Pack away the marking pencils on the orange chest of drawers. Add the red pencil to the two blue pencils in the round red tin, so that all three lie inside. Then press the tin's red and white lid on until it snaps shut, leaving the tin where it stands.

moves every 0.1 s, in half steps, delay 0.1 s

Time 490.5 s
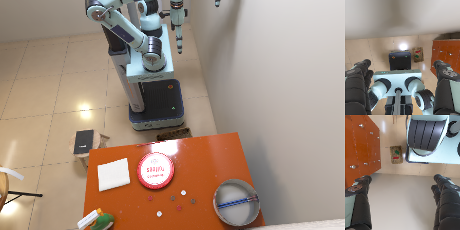C559 R501680479500600500489500599152t500408677i515590678m485590678e414627467 L553659542500600500511500401152t500592677i515409678m485409678e488620595

hold
R500494500 L500494500
R500482500e500482500 L500482500e500482500
R500466500e500464500 L500466500e500464500
R500454500e500454500 L500452500e500454500
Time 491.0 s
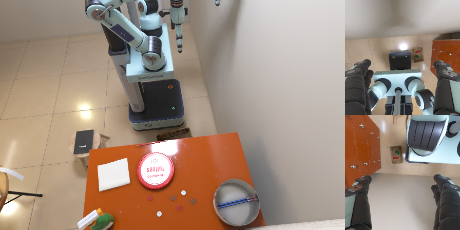C559 R501676479500600500489500599152t500408677i515590678m485590678e414623467 L553655542500600500511500401152t500592677i515409678m485409678e488616595

R500446500e502454499 L501444502e503458495
R500448500e502456499 L500448500e501458496
R500456500e500458500 L500458500e500458500
R500460500e500458500 L500460500e500458500
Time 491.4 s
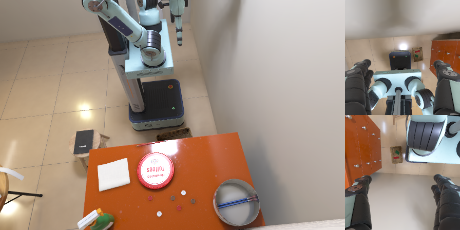C559 R501667479500600500489500599152t500408677i515590678m485590678e415616467 L553646542500600500511500401152t500592677i515409678m485409678e488609594

R500462500e500458500 L500462500e499458502
R500472500e498460501 L500472500e498456507
hold
hold
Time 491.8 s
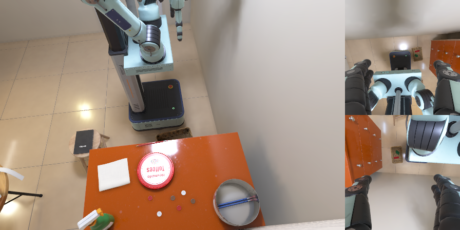C559 R501660479500600500489500599152t500408677i515590678m485590678e414606467 L553639542500600500511500401152t500592677i515409678m485409678e488599595

L500500500
hold
hold
hold
R501498502
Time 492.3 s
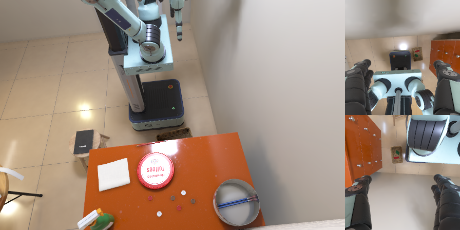C559 R501660479500600500489500599152t500408677i515590678m485590678e414607467 L553639542500600500511500401152t500592677i515409678m485409678e488600595

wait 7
R499500498500502500500
R497506488500508500500t500504500i500497500m500497500
R494512477500516500500t500507500i500493500m500493500
R491520465502526499500t500509500i500490500m500490500
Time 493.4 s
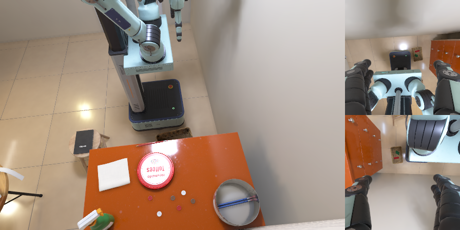C559 R500661477500600500495500600151t500413677i515586679m485586679e413607468 L553639542500600500511500401152t500592677i515409678m485409678e488600595

R488524456501532498500t500510500i500490500m500490500
R487528450499536498500t500509500i500490500m500490500
R486528448500538500500t500507499i500490499m500490499
R488528447502538499500t500506499i500490499m500490499
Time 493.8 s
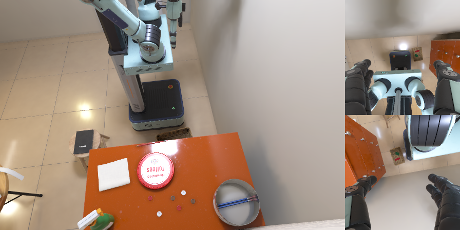C559 R498667467501600501520498598125t500424677i515572678m485572678e409608472 L553639542500600500511500401152t500592677i515409678m485409678e488600595

R488530445499538498500t500506500i500490500m500490500
R486530446499538498500t500507500i500490500m500490500
R486528448500538500500t500508500i500489500m500489500
R486528448500540500500t500508500i500489500m500489500e503492526
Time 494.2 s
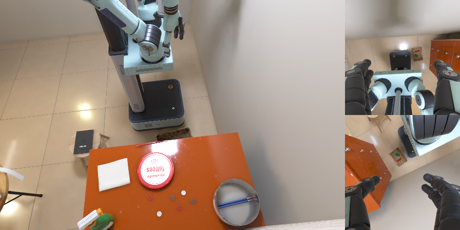C559 R495673455502600502547497588104t500433677i515559678m485559678e408608477 L552639542500600500511500401152t500592677i515409678m485409678e488600595

R488528447499540498500t500509500i500489500m500489500e505490526
R486528448499538498500t500509500i500489497m500489497e508492521
R486530448500538500500t500509500i500489492m500489492
R486530448500538500500t500509500i500489488m500489488
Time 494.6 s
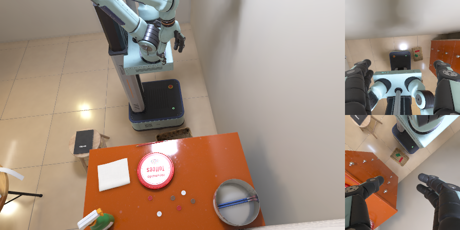C559 R492680444503600502570496571078t500444677i515544674m485544674e410606481 L552639542500600500511500401152t500592677i515409678m485409678e488600595

R488528447499538498500t500509500i500490486m500490486
R486528448499538498500t500509494i500490490m500490490
R486530448499538498500t500510489i500490495m500490495
R488530447500538500500t500510485i500490498m500490498
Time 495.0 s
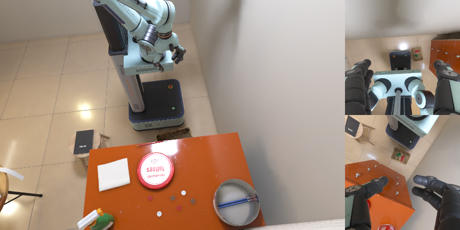C559 R490685434505600502585495552055t500455673i515532661m485532661e413605481 L553639542500600500511500401152t500592677i515409678m485409678e488600595

R488528445500538500500t500510488i500490500m500490500
R486528446499538498500t500509493i500495500m500495500
R486528448499538498500t500508497i500495500m500495500
R487528450499538498500t500506500i500495500m500495500
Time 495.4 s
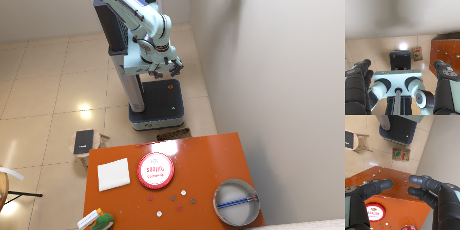C559 R487691423506600502596494526032t500468659i515523660m485523660e418602480 L553639542500600500511500401152t500592677i515409678m485409678e488600595

R488530447498538499500t500505500
R486530448498540499500t500506500
R486528448498538499500t500506500
R486528448498538499500t500505500
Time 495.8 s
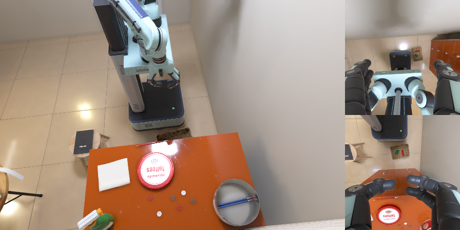C559 R484698412507600500600493498021t500475659i515518660m485518660e425599477 L553639542500600500511500401152t500592677i515409678m485409678e488600595

R486528448498538499500t500500499
R488528447498538499500t500501499i500498499m500498499
R488528447498538499500t500501500i500500499m500500499
R486530448498538499500i500500499m500500499
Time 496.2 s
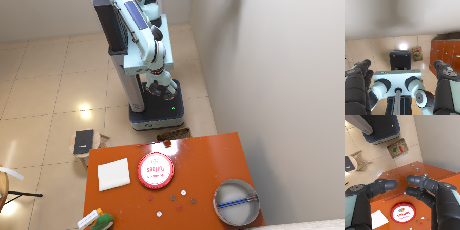C559 R482704400508600498595492471017t500478658i515517660m485517660e433598472 L553639542500600500511500401152t500592677i515409678m485409678e488599595

R486530448496538499500t500502500i500501500m500501500
R486530448496538499500i500501501m500501501
R488528447498540499500
R488528447498540499500t500501500
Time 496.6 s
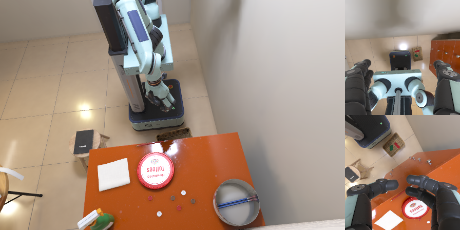C559 R479710389507600494583491445016t500480658i515518660m485518660e443597466 L553639542500600500511500401152t500592677i515409678m485409678e488599595

R488528447498538499500
R487530450498538499500
R486528448498538499500
R486528448498538499500
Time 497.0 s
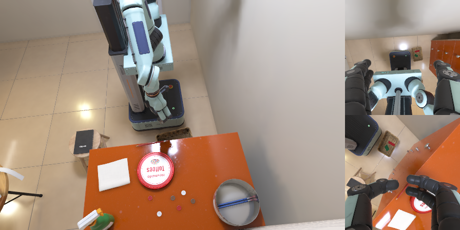C559 R476717378506599492564490424015t500480658i515518660m485518660e455598458 L553639542500600500511500401152t500592677i515409678m485409678e488599595

R488530447498538499500
R488530447498538499500
R486530448498538499500
R487528450498536499500
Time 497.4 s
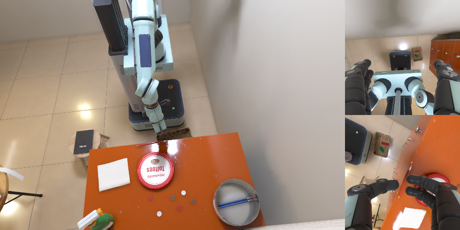C559 R473724365504599489537489408015t500481658i515518660m485518660e473604446 L553639542500600500511500401152t500592677i515409678m485409678e488599595

R488526456498532499500
R493520465498526499500
R493514475498518499500
R496506486498510499500
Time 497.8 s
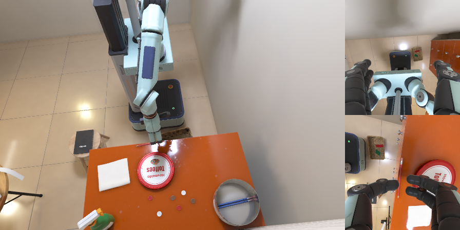C559 R471728358502599488519488403015t500481658i515518660m485518660e480609440 L553639542500600500511500401152t500592677i515409678m485409678e488599595

R499500496498504501500
hold
R501500502
hold
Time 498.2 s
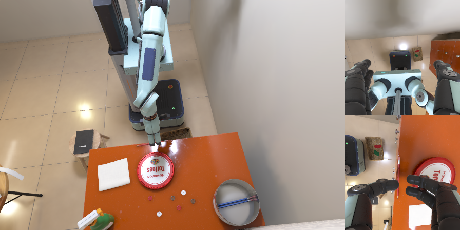C559 R471728357502599487516487402015t500481658i515518660m485518660e481610439 L553639542500600500511500401152t500592677i515409678m485409678e488600595

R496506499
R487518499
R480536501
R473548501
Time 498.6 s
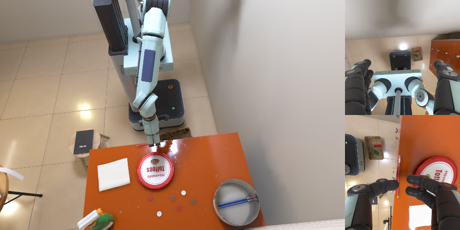C559 R469732357502599487516487402015t500481658i515518660m485518660e482612436 L553639542500600500511500401152t500592677i515409678m485409678e488600595

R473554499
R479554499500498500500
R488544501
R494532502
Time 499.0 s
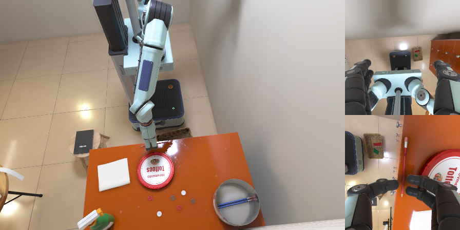C559 R464743357502599488517488402015t500481658i515518660m485518660e484617430 L553639542500600500511500401152t500592677i515409678m485409678e488600595

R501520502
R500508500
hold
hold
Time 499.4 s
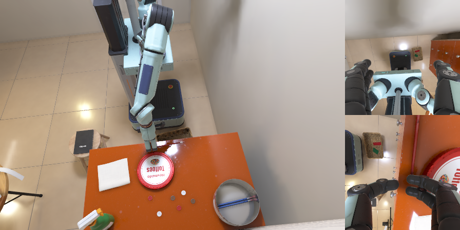C559 R464746357502599488517487402015t500481658i515518660m485518660e484618429 L553639542500600500511500401152t500592677i515409678m485409678e488600595

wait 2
R518490499t500497501i500502500m500502500
R541484498
R565484495500502500500t500498500
R579492496
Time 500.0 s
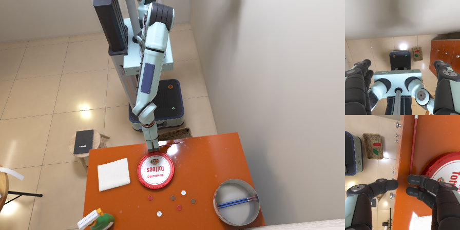C559 R468744356502599487517487402019t500479659i515520660m485520660e485618430 L552639542500600500511500401152t500592677i515409678m485409678e488600595

R583500495500504500500
R575506495
R551516497
R527526499
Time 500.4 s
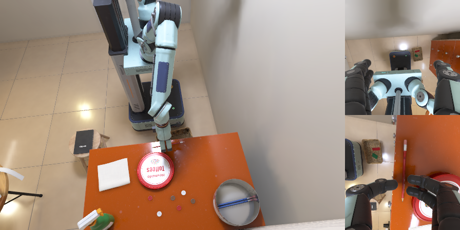C559 R484744355502599487515487402020t500478658i515520660m485520660e492618432 L553639542500600500511500401152t500592677i515409678m485409678e488600595

R508520500
R502508499500500500500
hold
hold
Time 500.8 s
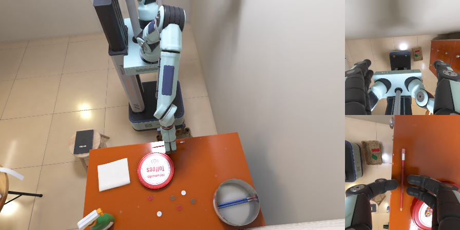C559 R488748355502599488515487402020t500478658i515520660m485520660e495621431 L553639542500600500511500401152t500592677i515409678m485409678e488600595

hold
hold
R498502501
R500504500
R500506500
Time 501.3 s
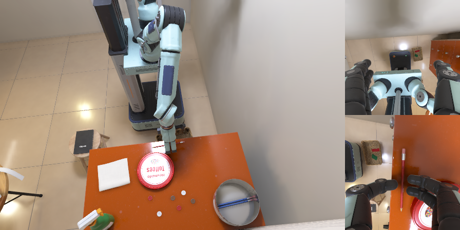C559 R488748355502599488515487402020t500478658i515520660m485520660e495621431 L553639542500600500511500401152t500592677i515409678m485409678e488600595

R500506500
R500506500
Rt500504501i500496500m500496500
R500504500t500505501i500495500m500495500
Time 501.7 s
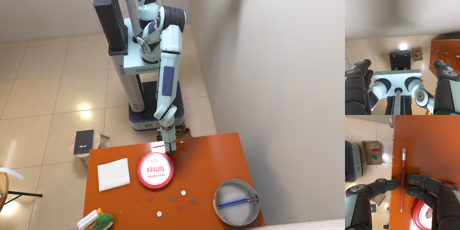C559 R488749355502599488515488402018t500479658i515519660m485519660e495622430 L553639542500600500511500401152t500592677i515409678m485409678e488599595

Ri500495500m500495500
Rt500503501i500495500m500495500
Rt500502501i500495500m500495500
Rt500502501i500495500m500495500
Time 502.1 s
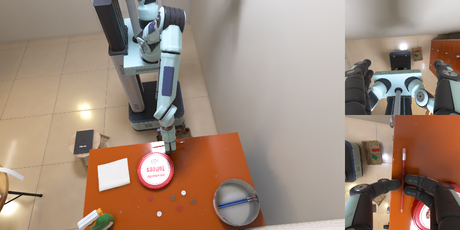C559 R488749355502599488515488402007t500484658i515514660m485514660e495622430 L553639542500600500511500401152t500592677i515409678m485409678e488600595

Rt500503501i500495500m500495500
Rt500503501i500495500m500495500
R502504499t500504501
R502506499t500500499i500499499m500499499
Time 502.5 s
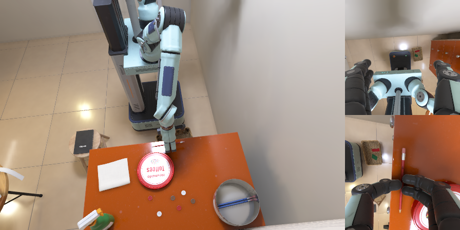C559 R488749355502599488515488402000t500487659i515509661m485509661e495622430 L553639542500600500511500401152t500592677i515409678m485409678e488600595

Rt500501498i500498498m500498498
hold
Rt500502499
Rt500503499
hold
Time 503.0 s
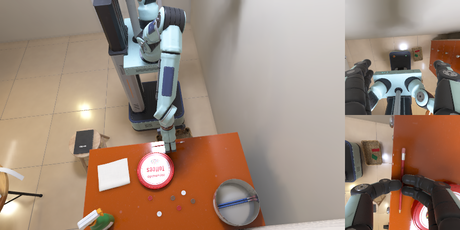C559 R488749355502599488515488402000t500487657i515508660m485509660e495622430 L553639542500600500511500401152t500592677i515409678m485409678e488600595

Rt500504498i500496498m500496498
hold
hold
R502492499
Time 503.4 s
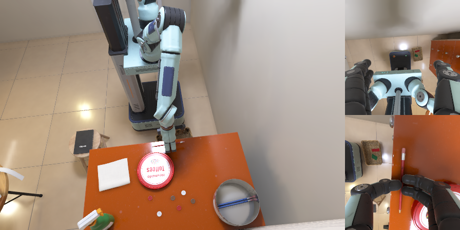C559 R488749355502599488515488402000t500487657i515508660m485508660e495622430 L553639542500600500511500401152t500592677i515409678m485409678e488600595

R502478499
R500458500
R500440500
R505424495
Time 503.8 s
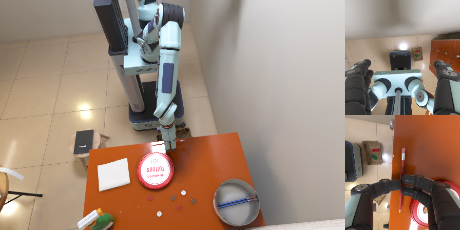C559 R488743355502599487515487402000t500486658i515508660m485508660e494619432 L553639542500600500511500401152t500592677i515409678m485409678e488600595

R511414489500502500500
R523418477501508496500
R534430466497514490500
R545450453496520485500
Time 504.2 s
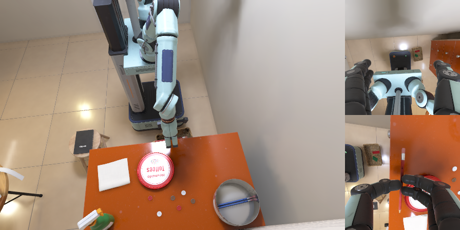C559 R492726351504599487511487402000t500486658i515508660m485508660e490613438 L553639542500600500511500401152t500592677i515409678m485409678e488600595

R554468446495526481500
R562482438493530481500
R569486434492530479500
R571488432492528477500
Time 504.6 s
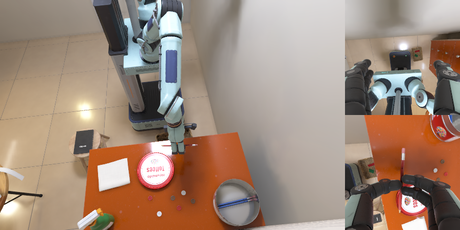C559 R506719338514597480487482402000t500486658i515508660m485508660e495618434 L553639542500600500511500401152t500592677i515409678m485409678e488599595

R569490432490528478500
R569490432491530480500
R571490432492530479500
R571490432492530477500
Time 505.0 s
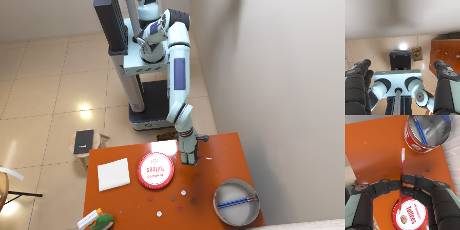C559 R519717325522594473467481408000t500486658i515508660m485508660e499624429 L553639542500600500511500401152t500592677i515409678m485409678e488599595

R571490432490528478500
R571488432490528478500
R573490431490530478500
R570490430490530478500
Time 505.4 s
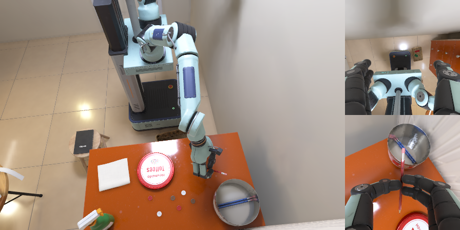C559 R536714308529587461443484420000t500486658i515508660m485508660e506637422 L553639542500600500511500401152t500592677i515409678m485409678e488599595

R570490430490530478500
R569488432490530478500
R566490435491528480500
R557490443491524482500
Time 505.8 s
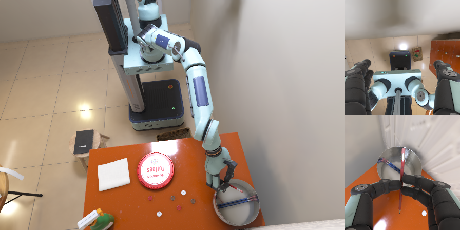C559 R550712294532581451425490434000t500486658i515508660m485508660e510652415 L553639542500600500511500401152t500592677i515409678m485409678e488599595

R549492452492520486500
R535492462493516487500
R526496472494510491500
R514496484495506495500
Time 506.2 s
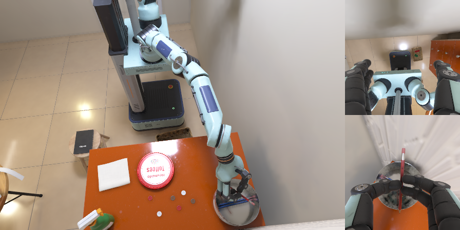C559 R558711286532577444418494443000t500486658i515508660m485508660e509662410 L553639542500600500511500401152t500592677i515409678m485409678e488600595

hold
hold
hold
R500500500
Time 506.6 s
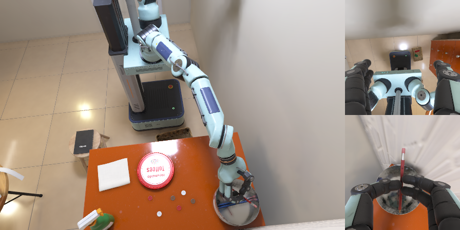C559 R559711285532575443417494445000t500486658i515508660m485508660e509665409 L553639542500600500511500401152t500592677i515409678m485409678e488600595

R499510498499500498500t500508496i500495498m500495498
R499526496498500499500t500512492i500491495m500491495
R498540494498498499500t500513492
R499548496t500514491i500489494m500489494
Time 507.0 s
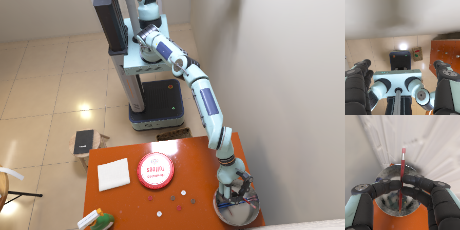C559 R559715284533574442417494444000t500487658i515508660m485508660e510666410 L553639542500600500511500401152t500592677i515409678m485409678e488600595

R499550498
R500550500
R500550500
R500550500
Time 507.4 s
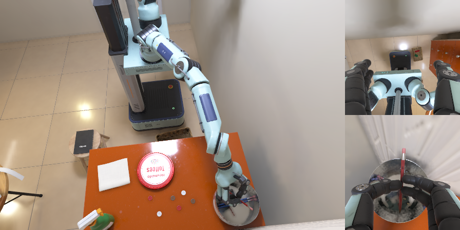C559 R559725284534574442417494444000t500487658i515508660m485508660e511668410 L553639542500600500511500401152t500592677i515409678m485409678e488600595

R499542498
R501530498503502503500
R501518498505500505500t500507496i500494497m500494497
Rt500501500i500499500m500499500
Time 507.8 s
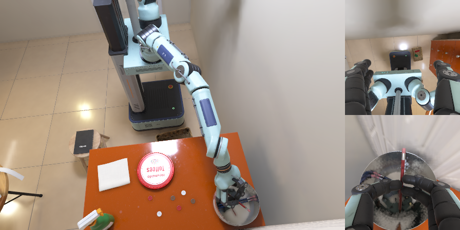C559 R559733283532575443417494445000t500487658i515508660m485508660e511673409 L553639542500600500511500401152t500592677i515409678m485409678e488600595

Rt500499500i500501500m500501500
hold
Rt500499500i500501500m500502500
Rt500498500i500502500m500502500
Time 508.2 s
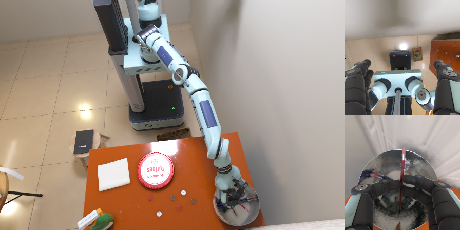C559 R559733283532576444417494444000t500486658i515509660m485509660e510676407 L553639542500600500511500401152t500592677i515409678m485409678e488600595

Rt500495500i500506500m500506500
Rt500494500i500508500m500508500
Rt500497500
hold
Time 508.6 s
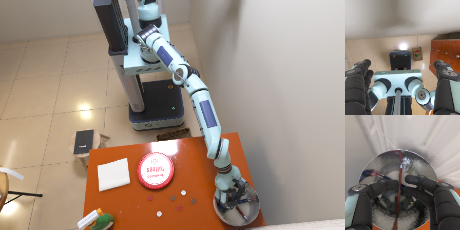C559 R559733283532576444417494444013t500481659i515516660m485516660e510676407 L553639542500600500511500401152t500592677i515409678m485409678e488600595

hold
hold
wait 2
R501480502
R501458502
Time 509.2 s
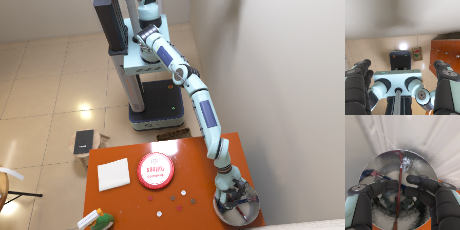C559 R559733283532576444417494444014t500481659i515517661m485518660e510676407 L553639542500600500511500401152t500592677i515409678m485409678e488600595

R502436499501500496500
R504432499502500491500
R505440497501500489500
R504456499499500490500
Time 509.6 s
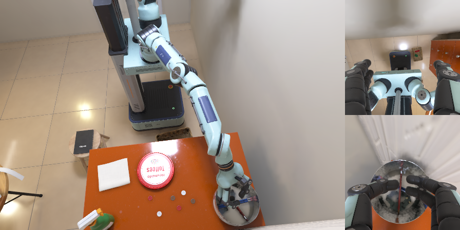C559 R560720283535575444417497444014t500481659i515517661m485518660e507673406 L553639542500600500511500401152t500592677i515409678m485409678e488600595

R502476499
R502490501
hold
hold
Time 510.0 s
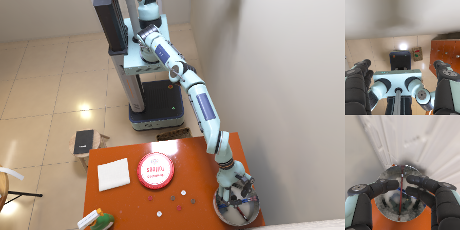C559 R561716283538574444417500444014t500481659i515517661m485518660e506671406 L553639542500600500511500401152t500592677i515409678m485409678e488600595

hold
Rt500496503i500504502m500504502
Rt500473513i500527513m500527513
Rt500436513i500561515m500562515
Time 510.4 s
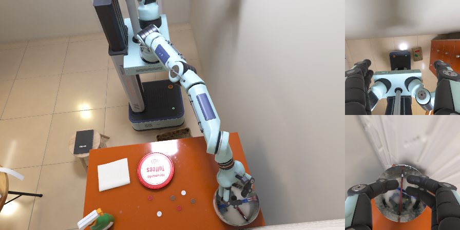C559 R561716283538574444417500444030t500473664i515525666m485526666e506670406 L553639542500600500511500401152t500592677i515409678m485409678e488600595

Rt500417498i500579502m500585499
Rt500431484i500565490m500561492
Ri500542484m500536486
Ri500521488m500518489
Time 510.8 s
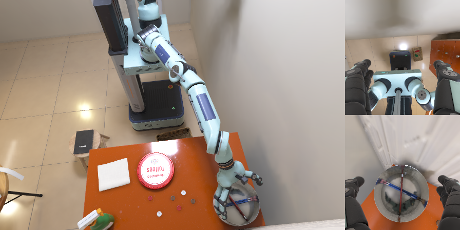C559 R561716283538574444417500444152t500390662i515604669m485604669e506670406 L553639542500600500511500401152t500592677i515409678m485409678e488600595

Rt500495497i500510494m500511493
hold
R492500502
R481504507e521468517
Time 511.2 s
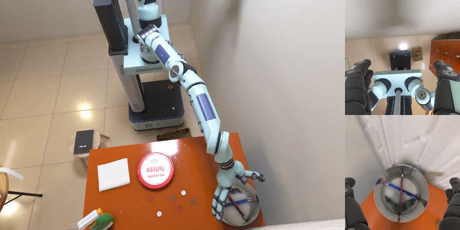C559 R560716283538574444417500444152t500381656i515619660m485618660e506669407 L553639542500600500511500401152t500592677i515409678m485409678e488600595

R472506512
R461508517
R450510522
R443514526
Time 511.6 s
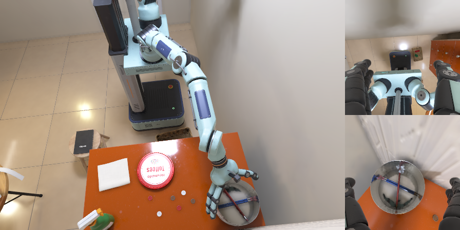C559 R552718286538573444417500444152t500381656i515619660m485618660e510658412 L553639542500600500511500401152t500592677i515409678m485409678e488600595

R435516529
R422518535501500502500
R411520538
R402524543
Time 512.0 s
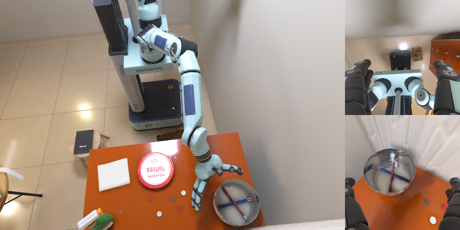C559 R537722293538573443417499444152t500381656i515619660m485618660e505643417 L553639542500600500511500401152t500592677i515409678m485409678e488600595

R400526543503502503500e460448513
R400524543e459456511
R401524541501500502500e455462508
R401524541
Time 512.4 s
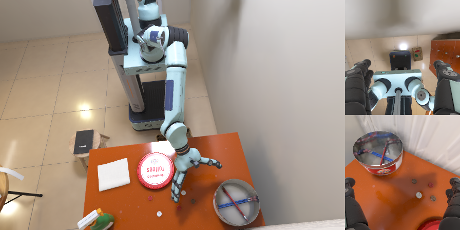C559 R516727302536574443417498445152t500381656i515619660m485618660e495633419 L553639542500600500511500401152t500592677i515409678m485409678e488600595

R399524541501500502500
R400524543
R402524543
R402524543
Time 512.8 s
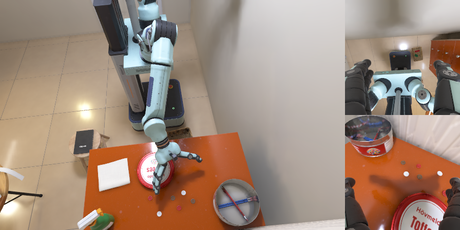C559 R495732311536574443417498445152t500381656i515619660m485618660e485627420 L553639542500600500511500401152t500592677i515409678m485409678e488600595

R401524541501502502500
R405524540
R416526535
R440532524
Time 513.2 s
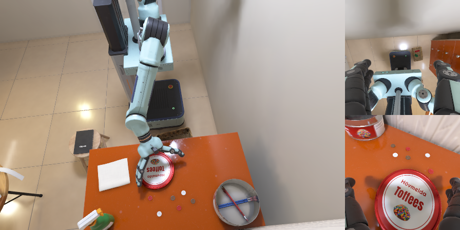C559 R475738319535574442416497446152t500381656i515619660m485618660e478626419 L553639542500600500511500401152t500592677i515409678m485409678e488600595

R467534515
R487522506
R497508503
hold
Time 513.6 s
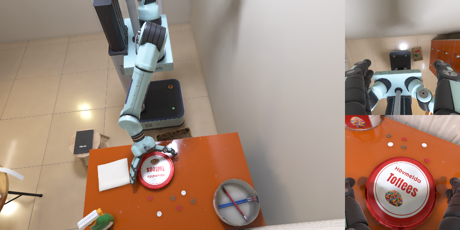C559 R470742321535574443416497445152t500381656i515619660m485618660e477629417 L553639542500600500511500401152t500592677i515409678m485409678e488600595

hold
R500504500501502502500
R501508502501504502500
R501512502500506500500
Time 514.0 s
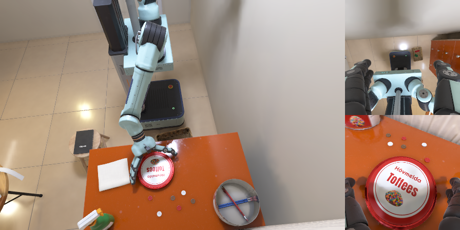C559 R471743321533575442416497447152t500381656i515619660m485618660e478629417 L553639542500600500511500401152t500592677i515409678m485409678e488600595

R500512500t500502502i500498501m500498501
R500508500498502501500i500499501m500499501
R500504500t500505504i500496503m500496503
Rt500502502i500497501m500498501
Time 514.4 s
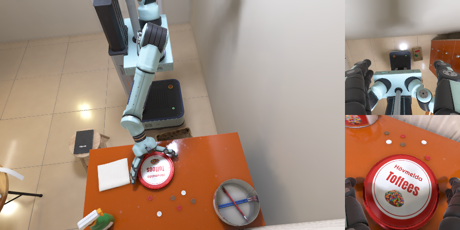C559 R471745321532574441414496448152t500383658i515618661m485617661e478630417 L553639542500600500511500401152t500592677i515409678m485409678e488600595

Rt500503502i500499500m500498501
Rt500501501i500502498m500500499
Rt500504504i500498501m500497502
Rt500507506i500493504m500494504
Rt500510508i500490507m500490507
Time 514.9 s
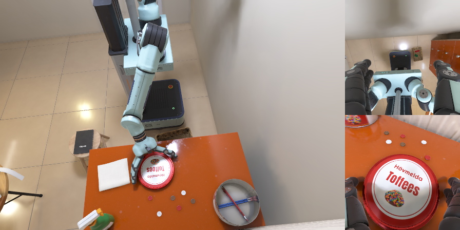C559 R471745321532574441414496448152t500386661i515616662m485614663e478630417 L553639542500600500511500401152t500592677i515409678m485409678e488600595

Rt500511508i500489508m500490507
Rt500506505i500489508m500489508
Rt500505503i500494504m500495503
Rt500500499i500494504m500500499
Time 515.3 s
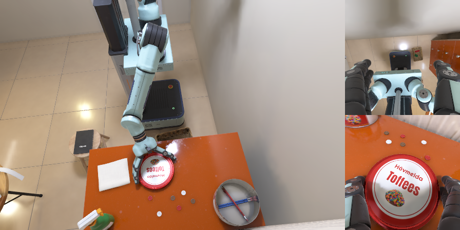C559 R471745321532574441414496448152t500397670i515603670m485604670e478630417 L553639542500600500511500401152t500592677i515409678m485409678e488600595

Rt500508504i500496502m500494503
Rt500516508i500491504m500486507
Rt500524510i500485505m500479509
Rt500524509i500485505m500476510
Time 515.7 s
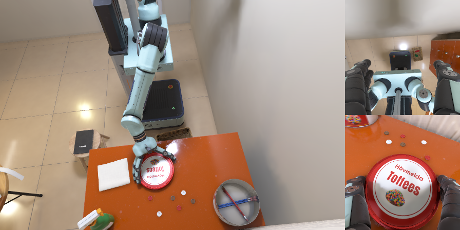C559 R471745322532574441414496448152t500400672i515595675m485605670e478630417 L553639542500600500511500401152t500592677i515409678m485409678e488600595

R500500500t500525510i500488505m500472512
R500488500t500518508i500497502m500479510
R500470500t500514506i500501500m500482509
R500446500t500509504i500505498m500484508
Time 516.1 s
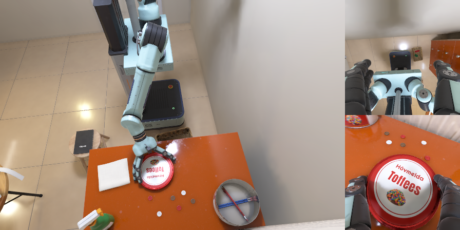C559 R471743322532574441414496448152t500402673i515589677m485606669e478628418 L553639542500600500511500401152t500592677i515409678m485409678e488600595

R504428499t500506503i500507497m500484508
R517412493t500504502i500507497m500485507
R533408485502502499500t500504502m500487507
R564430475502506499500t500506503i500498501m500486507
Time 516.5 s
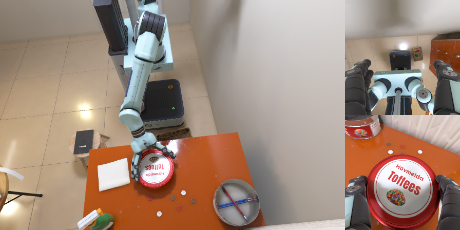C559 R473727321532574441414496449152t500399672i515596674m485605670e477619426 L553639542500600500511500401152t500592677i515409678m485409678e488600595

R588458464500510500500t500509504i500495502m500484507
R603482458498510501500m500484507
R604494456498510501500t500510505m500485507
R605500458500510500500m500486507
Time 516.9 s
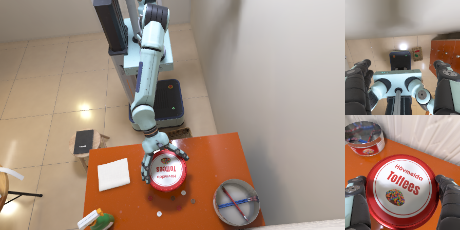C559 R488720314529574439412496453152t500398671i515593676m485603671e482618428 L553639542500600500511500401152t500592677i515409678m485409678e488600595

R607500457500510500500t500508504i500501500m500488506
R607500457498510501500t500506503i500502499m500489505
R607500457498512501500i500503499m500490505
R604498456498512499500i500501499m500489505
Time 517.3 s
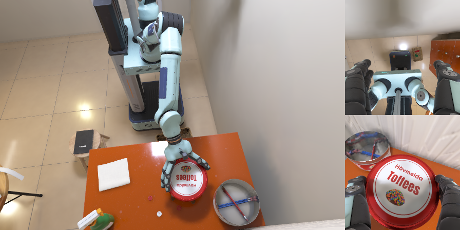C559 R510720305524574438409496460152t500398671i515593676m485604671e496626426 L553639542500600500511500401152t500592677i515409678m485409678e488600595

R606498455498510499500t500510505i500498501m500487506
R606498455498510499500t500512506i500496502m500485507
R605500458498510501500t500513506i500496502
R594500463498510501500t500511505i500498501m500486507
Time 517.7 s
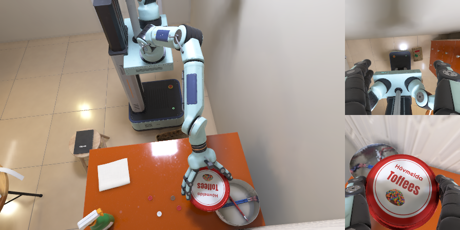C559 R532719295520574436406497467152t500399672i515593676m485604671e514641424 L553639542500600500511500401152t500592677i515409678m485409678e488600595

R583500468498508499500t500508504i500501500m500487506
R568498469498506499500t500505503i500503499m500489506
R556500477498504499500t500505502i500504498m500489505
R546500479498504499500m500490505
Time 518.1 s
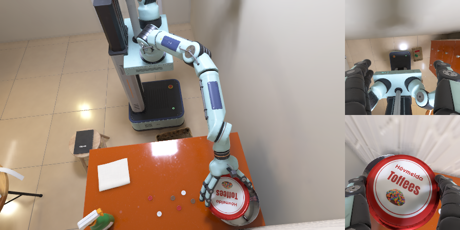C559 R552720287515574435404496473152t500398672i515593676m485604671e522663419 L553639542500600500511500401152t500592677i515409678m485409678e488600595

R543498482498504499500t500506503
R533508485t500508504i500499500m500489505
R524524489498502501500t500512506i500495502m500486507
R513526494t500514507i500494503m500484507
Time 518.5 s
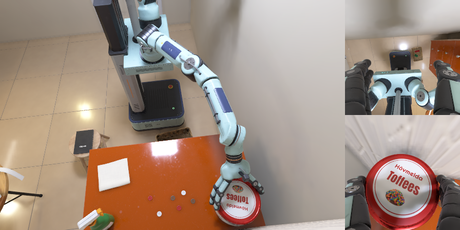C559 R560721284513574434403496476152t500398671i515595675m485604671e518674413 L553639542500600500511500401152t500592677i515409678m485409678e488600595

Rt500515507i500494503m500483508
R500498500499498498500t500510505i500499501m500486507
Rt500507504i500503499m500487506
R500500500t500506503i500505498m500488506
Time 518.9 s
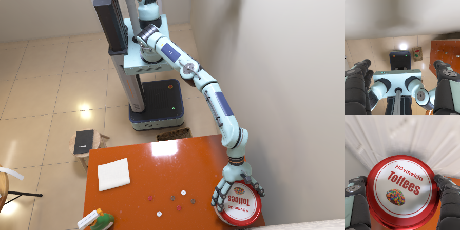C559 R561723283513573433403496476152t500400672i515591677m485605670e518675412 L553639542500600500511500401152t500592677i515409678m485409678e488600595

Rt500505502i500505497m500489505
R503500503498500499500t500505502m500491504
R503500505
R503502505t500508504i500499501m500489505
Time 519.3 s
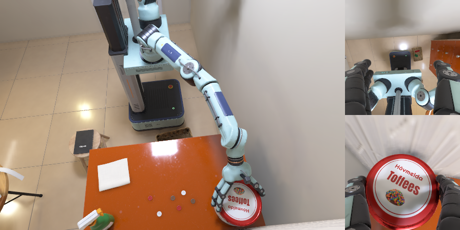C559 R561724284514573433403497476152t500398671i515595675m485604671e520674414 L553639542500600500511500401152t500592677i515409678m485409678e488600595

R501504502t500512506i500496503m500486507
R500508500t500517507i500492503m500482508
R500508500t500516507
R500508500t500513506i500497501m500483508
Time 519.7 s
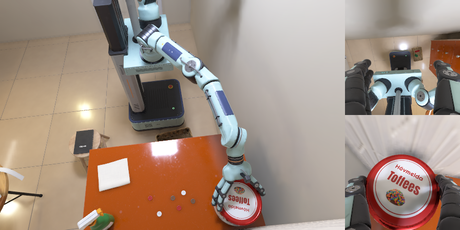C559 R561725284514573433403497476152t500400672i515590677m485604670e521675414 L553639542500600500511500401152t500592677i515409678m485409678e488600595

R498508501t500509504i500504498m500485507
R498510501t500507504i500506498m500487507
R500510500t500505502i500506497m500488506
R500510500t500505502i500503499m500489506
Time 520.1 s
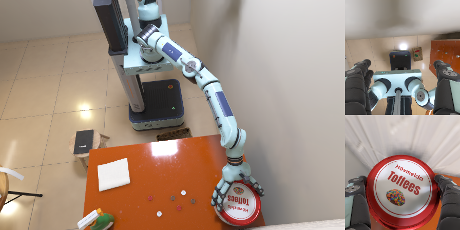C559 R561727284514573433403496476152t500400672i515592676m485605670e521675414 L553639542500600500511500401152t500592677i515409678m485409678e488600595

R500508500
R501506502t500509504i500497501m500486506
Rt500513506i500494502m500483507
Rt500514507i500494503m500482508
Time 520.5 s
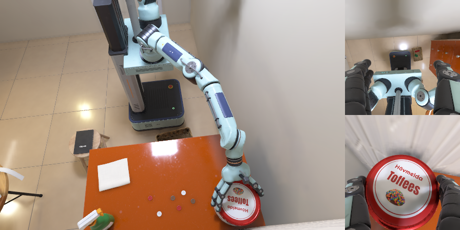C559 R561729284514572433403496476152t500399671i515595675m485604671e521676415 L553639542500600500511500401152t500592677i515409678m485409678e488600595

Rm500483508
Rt500510505i500500501m500485507
R500502500t500514506i500497501m500479509
R500506500t500522509i500490503m500472511
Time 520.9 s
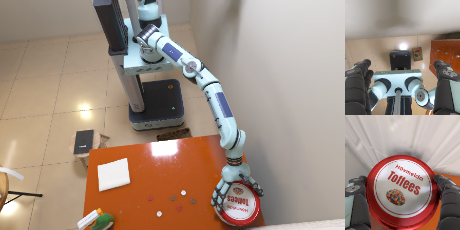C559 R561729284514572433403496476152t500400672i515591677m485605670e521676415 L553639542500600500511500401152t500592677i515409678m485409678e488600595

R500510500t500524509i500488503m500471511
R500514500t500525509i500489503m500469512
R500518500i500493502
R500524500t500523509i500495502m500471512
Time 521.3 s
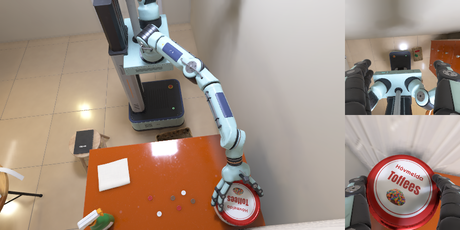C559 R561729284514572432403496476152t500401673i515586678m485604670e522676415 L553639542500600500511500401152t500592677i515409678m485409678e488600595

R500528500
R500532500
R499534498t500524509i500493502m500476510
R499532498
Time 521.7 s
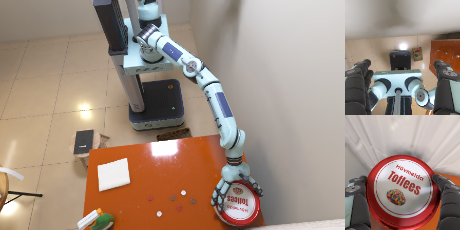C559 R561729284514571431403496476152t500401673i515587678m485605670e522676415 L552639543500600500511500401152t500592677i515409678m485409678e488600595

Rt500523509i500494503
Rm500476511
Ri500493503
hold
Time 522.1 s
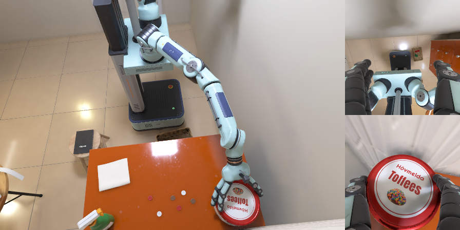C559 R562730284514571431403495475152t500403673i515588678m485607669e522676415 L552639543500600500511500401152t500592677i515409678m485409678e488600595

R497522497
R497514497
R497506497
R498500499t500517507i500494502m500481509
R498498499t500505503i500498501m500494504
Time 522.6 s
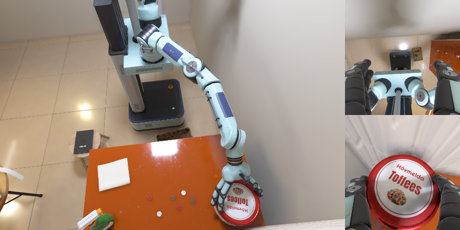C559 R562729284514572432403495475152t500403674i515588678m485607669e522676415 L553639542500600500511500401152t500592677i515409678m485409678e488600595

Rt500499500i500501500m500501500
Rt500500499m500501499
R498500499t500500499i500502500
R498502499t500500499m500501499
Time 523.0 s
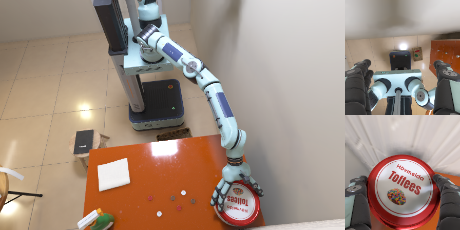C559 R562729284514572432403496476152t500401673i515588679m485608669e522676415 L553639542500600500511500401152t500592677i515409678m485409678e488600595

Rt500497498i500504498m500503497
Rt500493496i500510494m500504496
Rt500489492i500520487m500504495
R500500500t500489492i500522485m500506495
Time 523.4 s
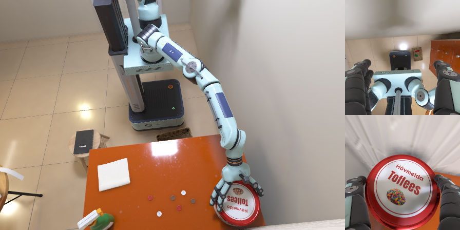C559 R561729284514572432403496476152t500397670i515593677m485610666e521676415 L553639542500600500511500401152t500592677i515409678m485409678e488600595

Rt500490491i500517487m500508494
Rt500491492i500512492m500506497
hold
Rt500497497
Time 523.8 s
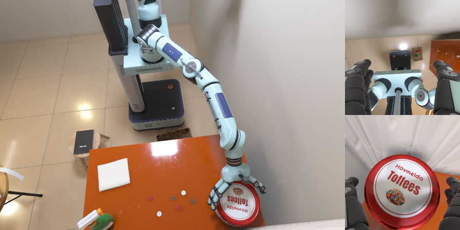C559 R561729284514572433403496476152t500383658i515615662m485619660e521676415 L553639542500600500511500401152t500592677i515409678m485409678e488600595

R500496500i500502499
R499476502
R496452509
R490430523e521440534
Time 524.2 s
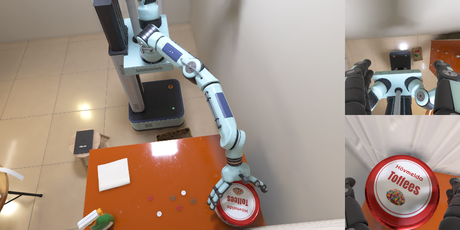C559 R561726284514572432403496476152t500381656i515619660m485619660e522672416 L553639542500600500511500401152t500592677i515409678m485409678e488600595

R484420540
R476424552
R472436559
R469444562
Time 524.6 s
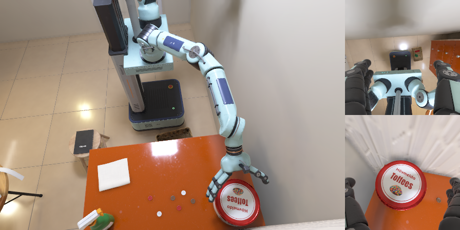C559 R557711293515572432403497475152t500381656i515619660m485619660e527653428 L553639542500600500511500401152t500592677i515409678m485409678e488599595

R468442566
R469444564
R475454552
R482470534
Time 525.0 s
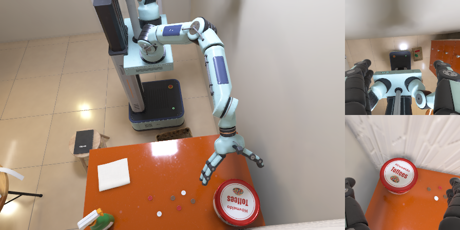C559 R551700306515572432403497475152t500381656i515619660m485619660e526636441 L553639542500600500511500401152t500592677i515409678m485409678e488599595

R491488515
hold
hold
hold
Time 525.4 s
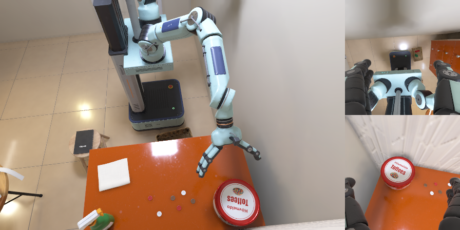C559 R550697309514572432403497476152t500381656i515619660m485619660e526634443 L553639542500600500511500401152t500592677i515409678m485409678e488599595

hold
hold
hold
hold
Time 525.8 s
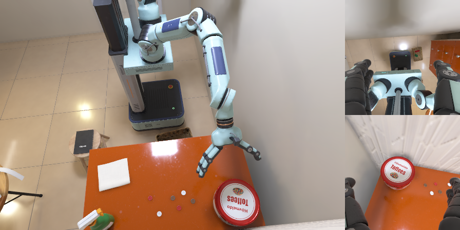C559 R550697309514572433403496476152t500381656i515619660m485619660e526634443 L553639542500600500511500401152t500592677i515409678m485409678e488599595

hold
hold
hold
hold
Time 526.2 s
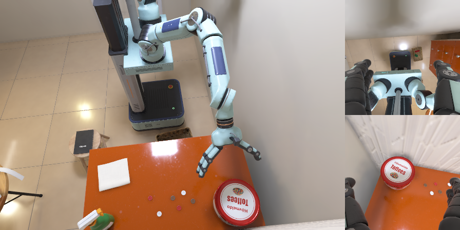C559 R550697309514572433403496476152t500381656i515619660m485619660e526634443 L553639542500600500511500401152t500592677i515409678m485409678e488599595

done
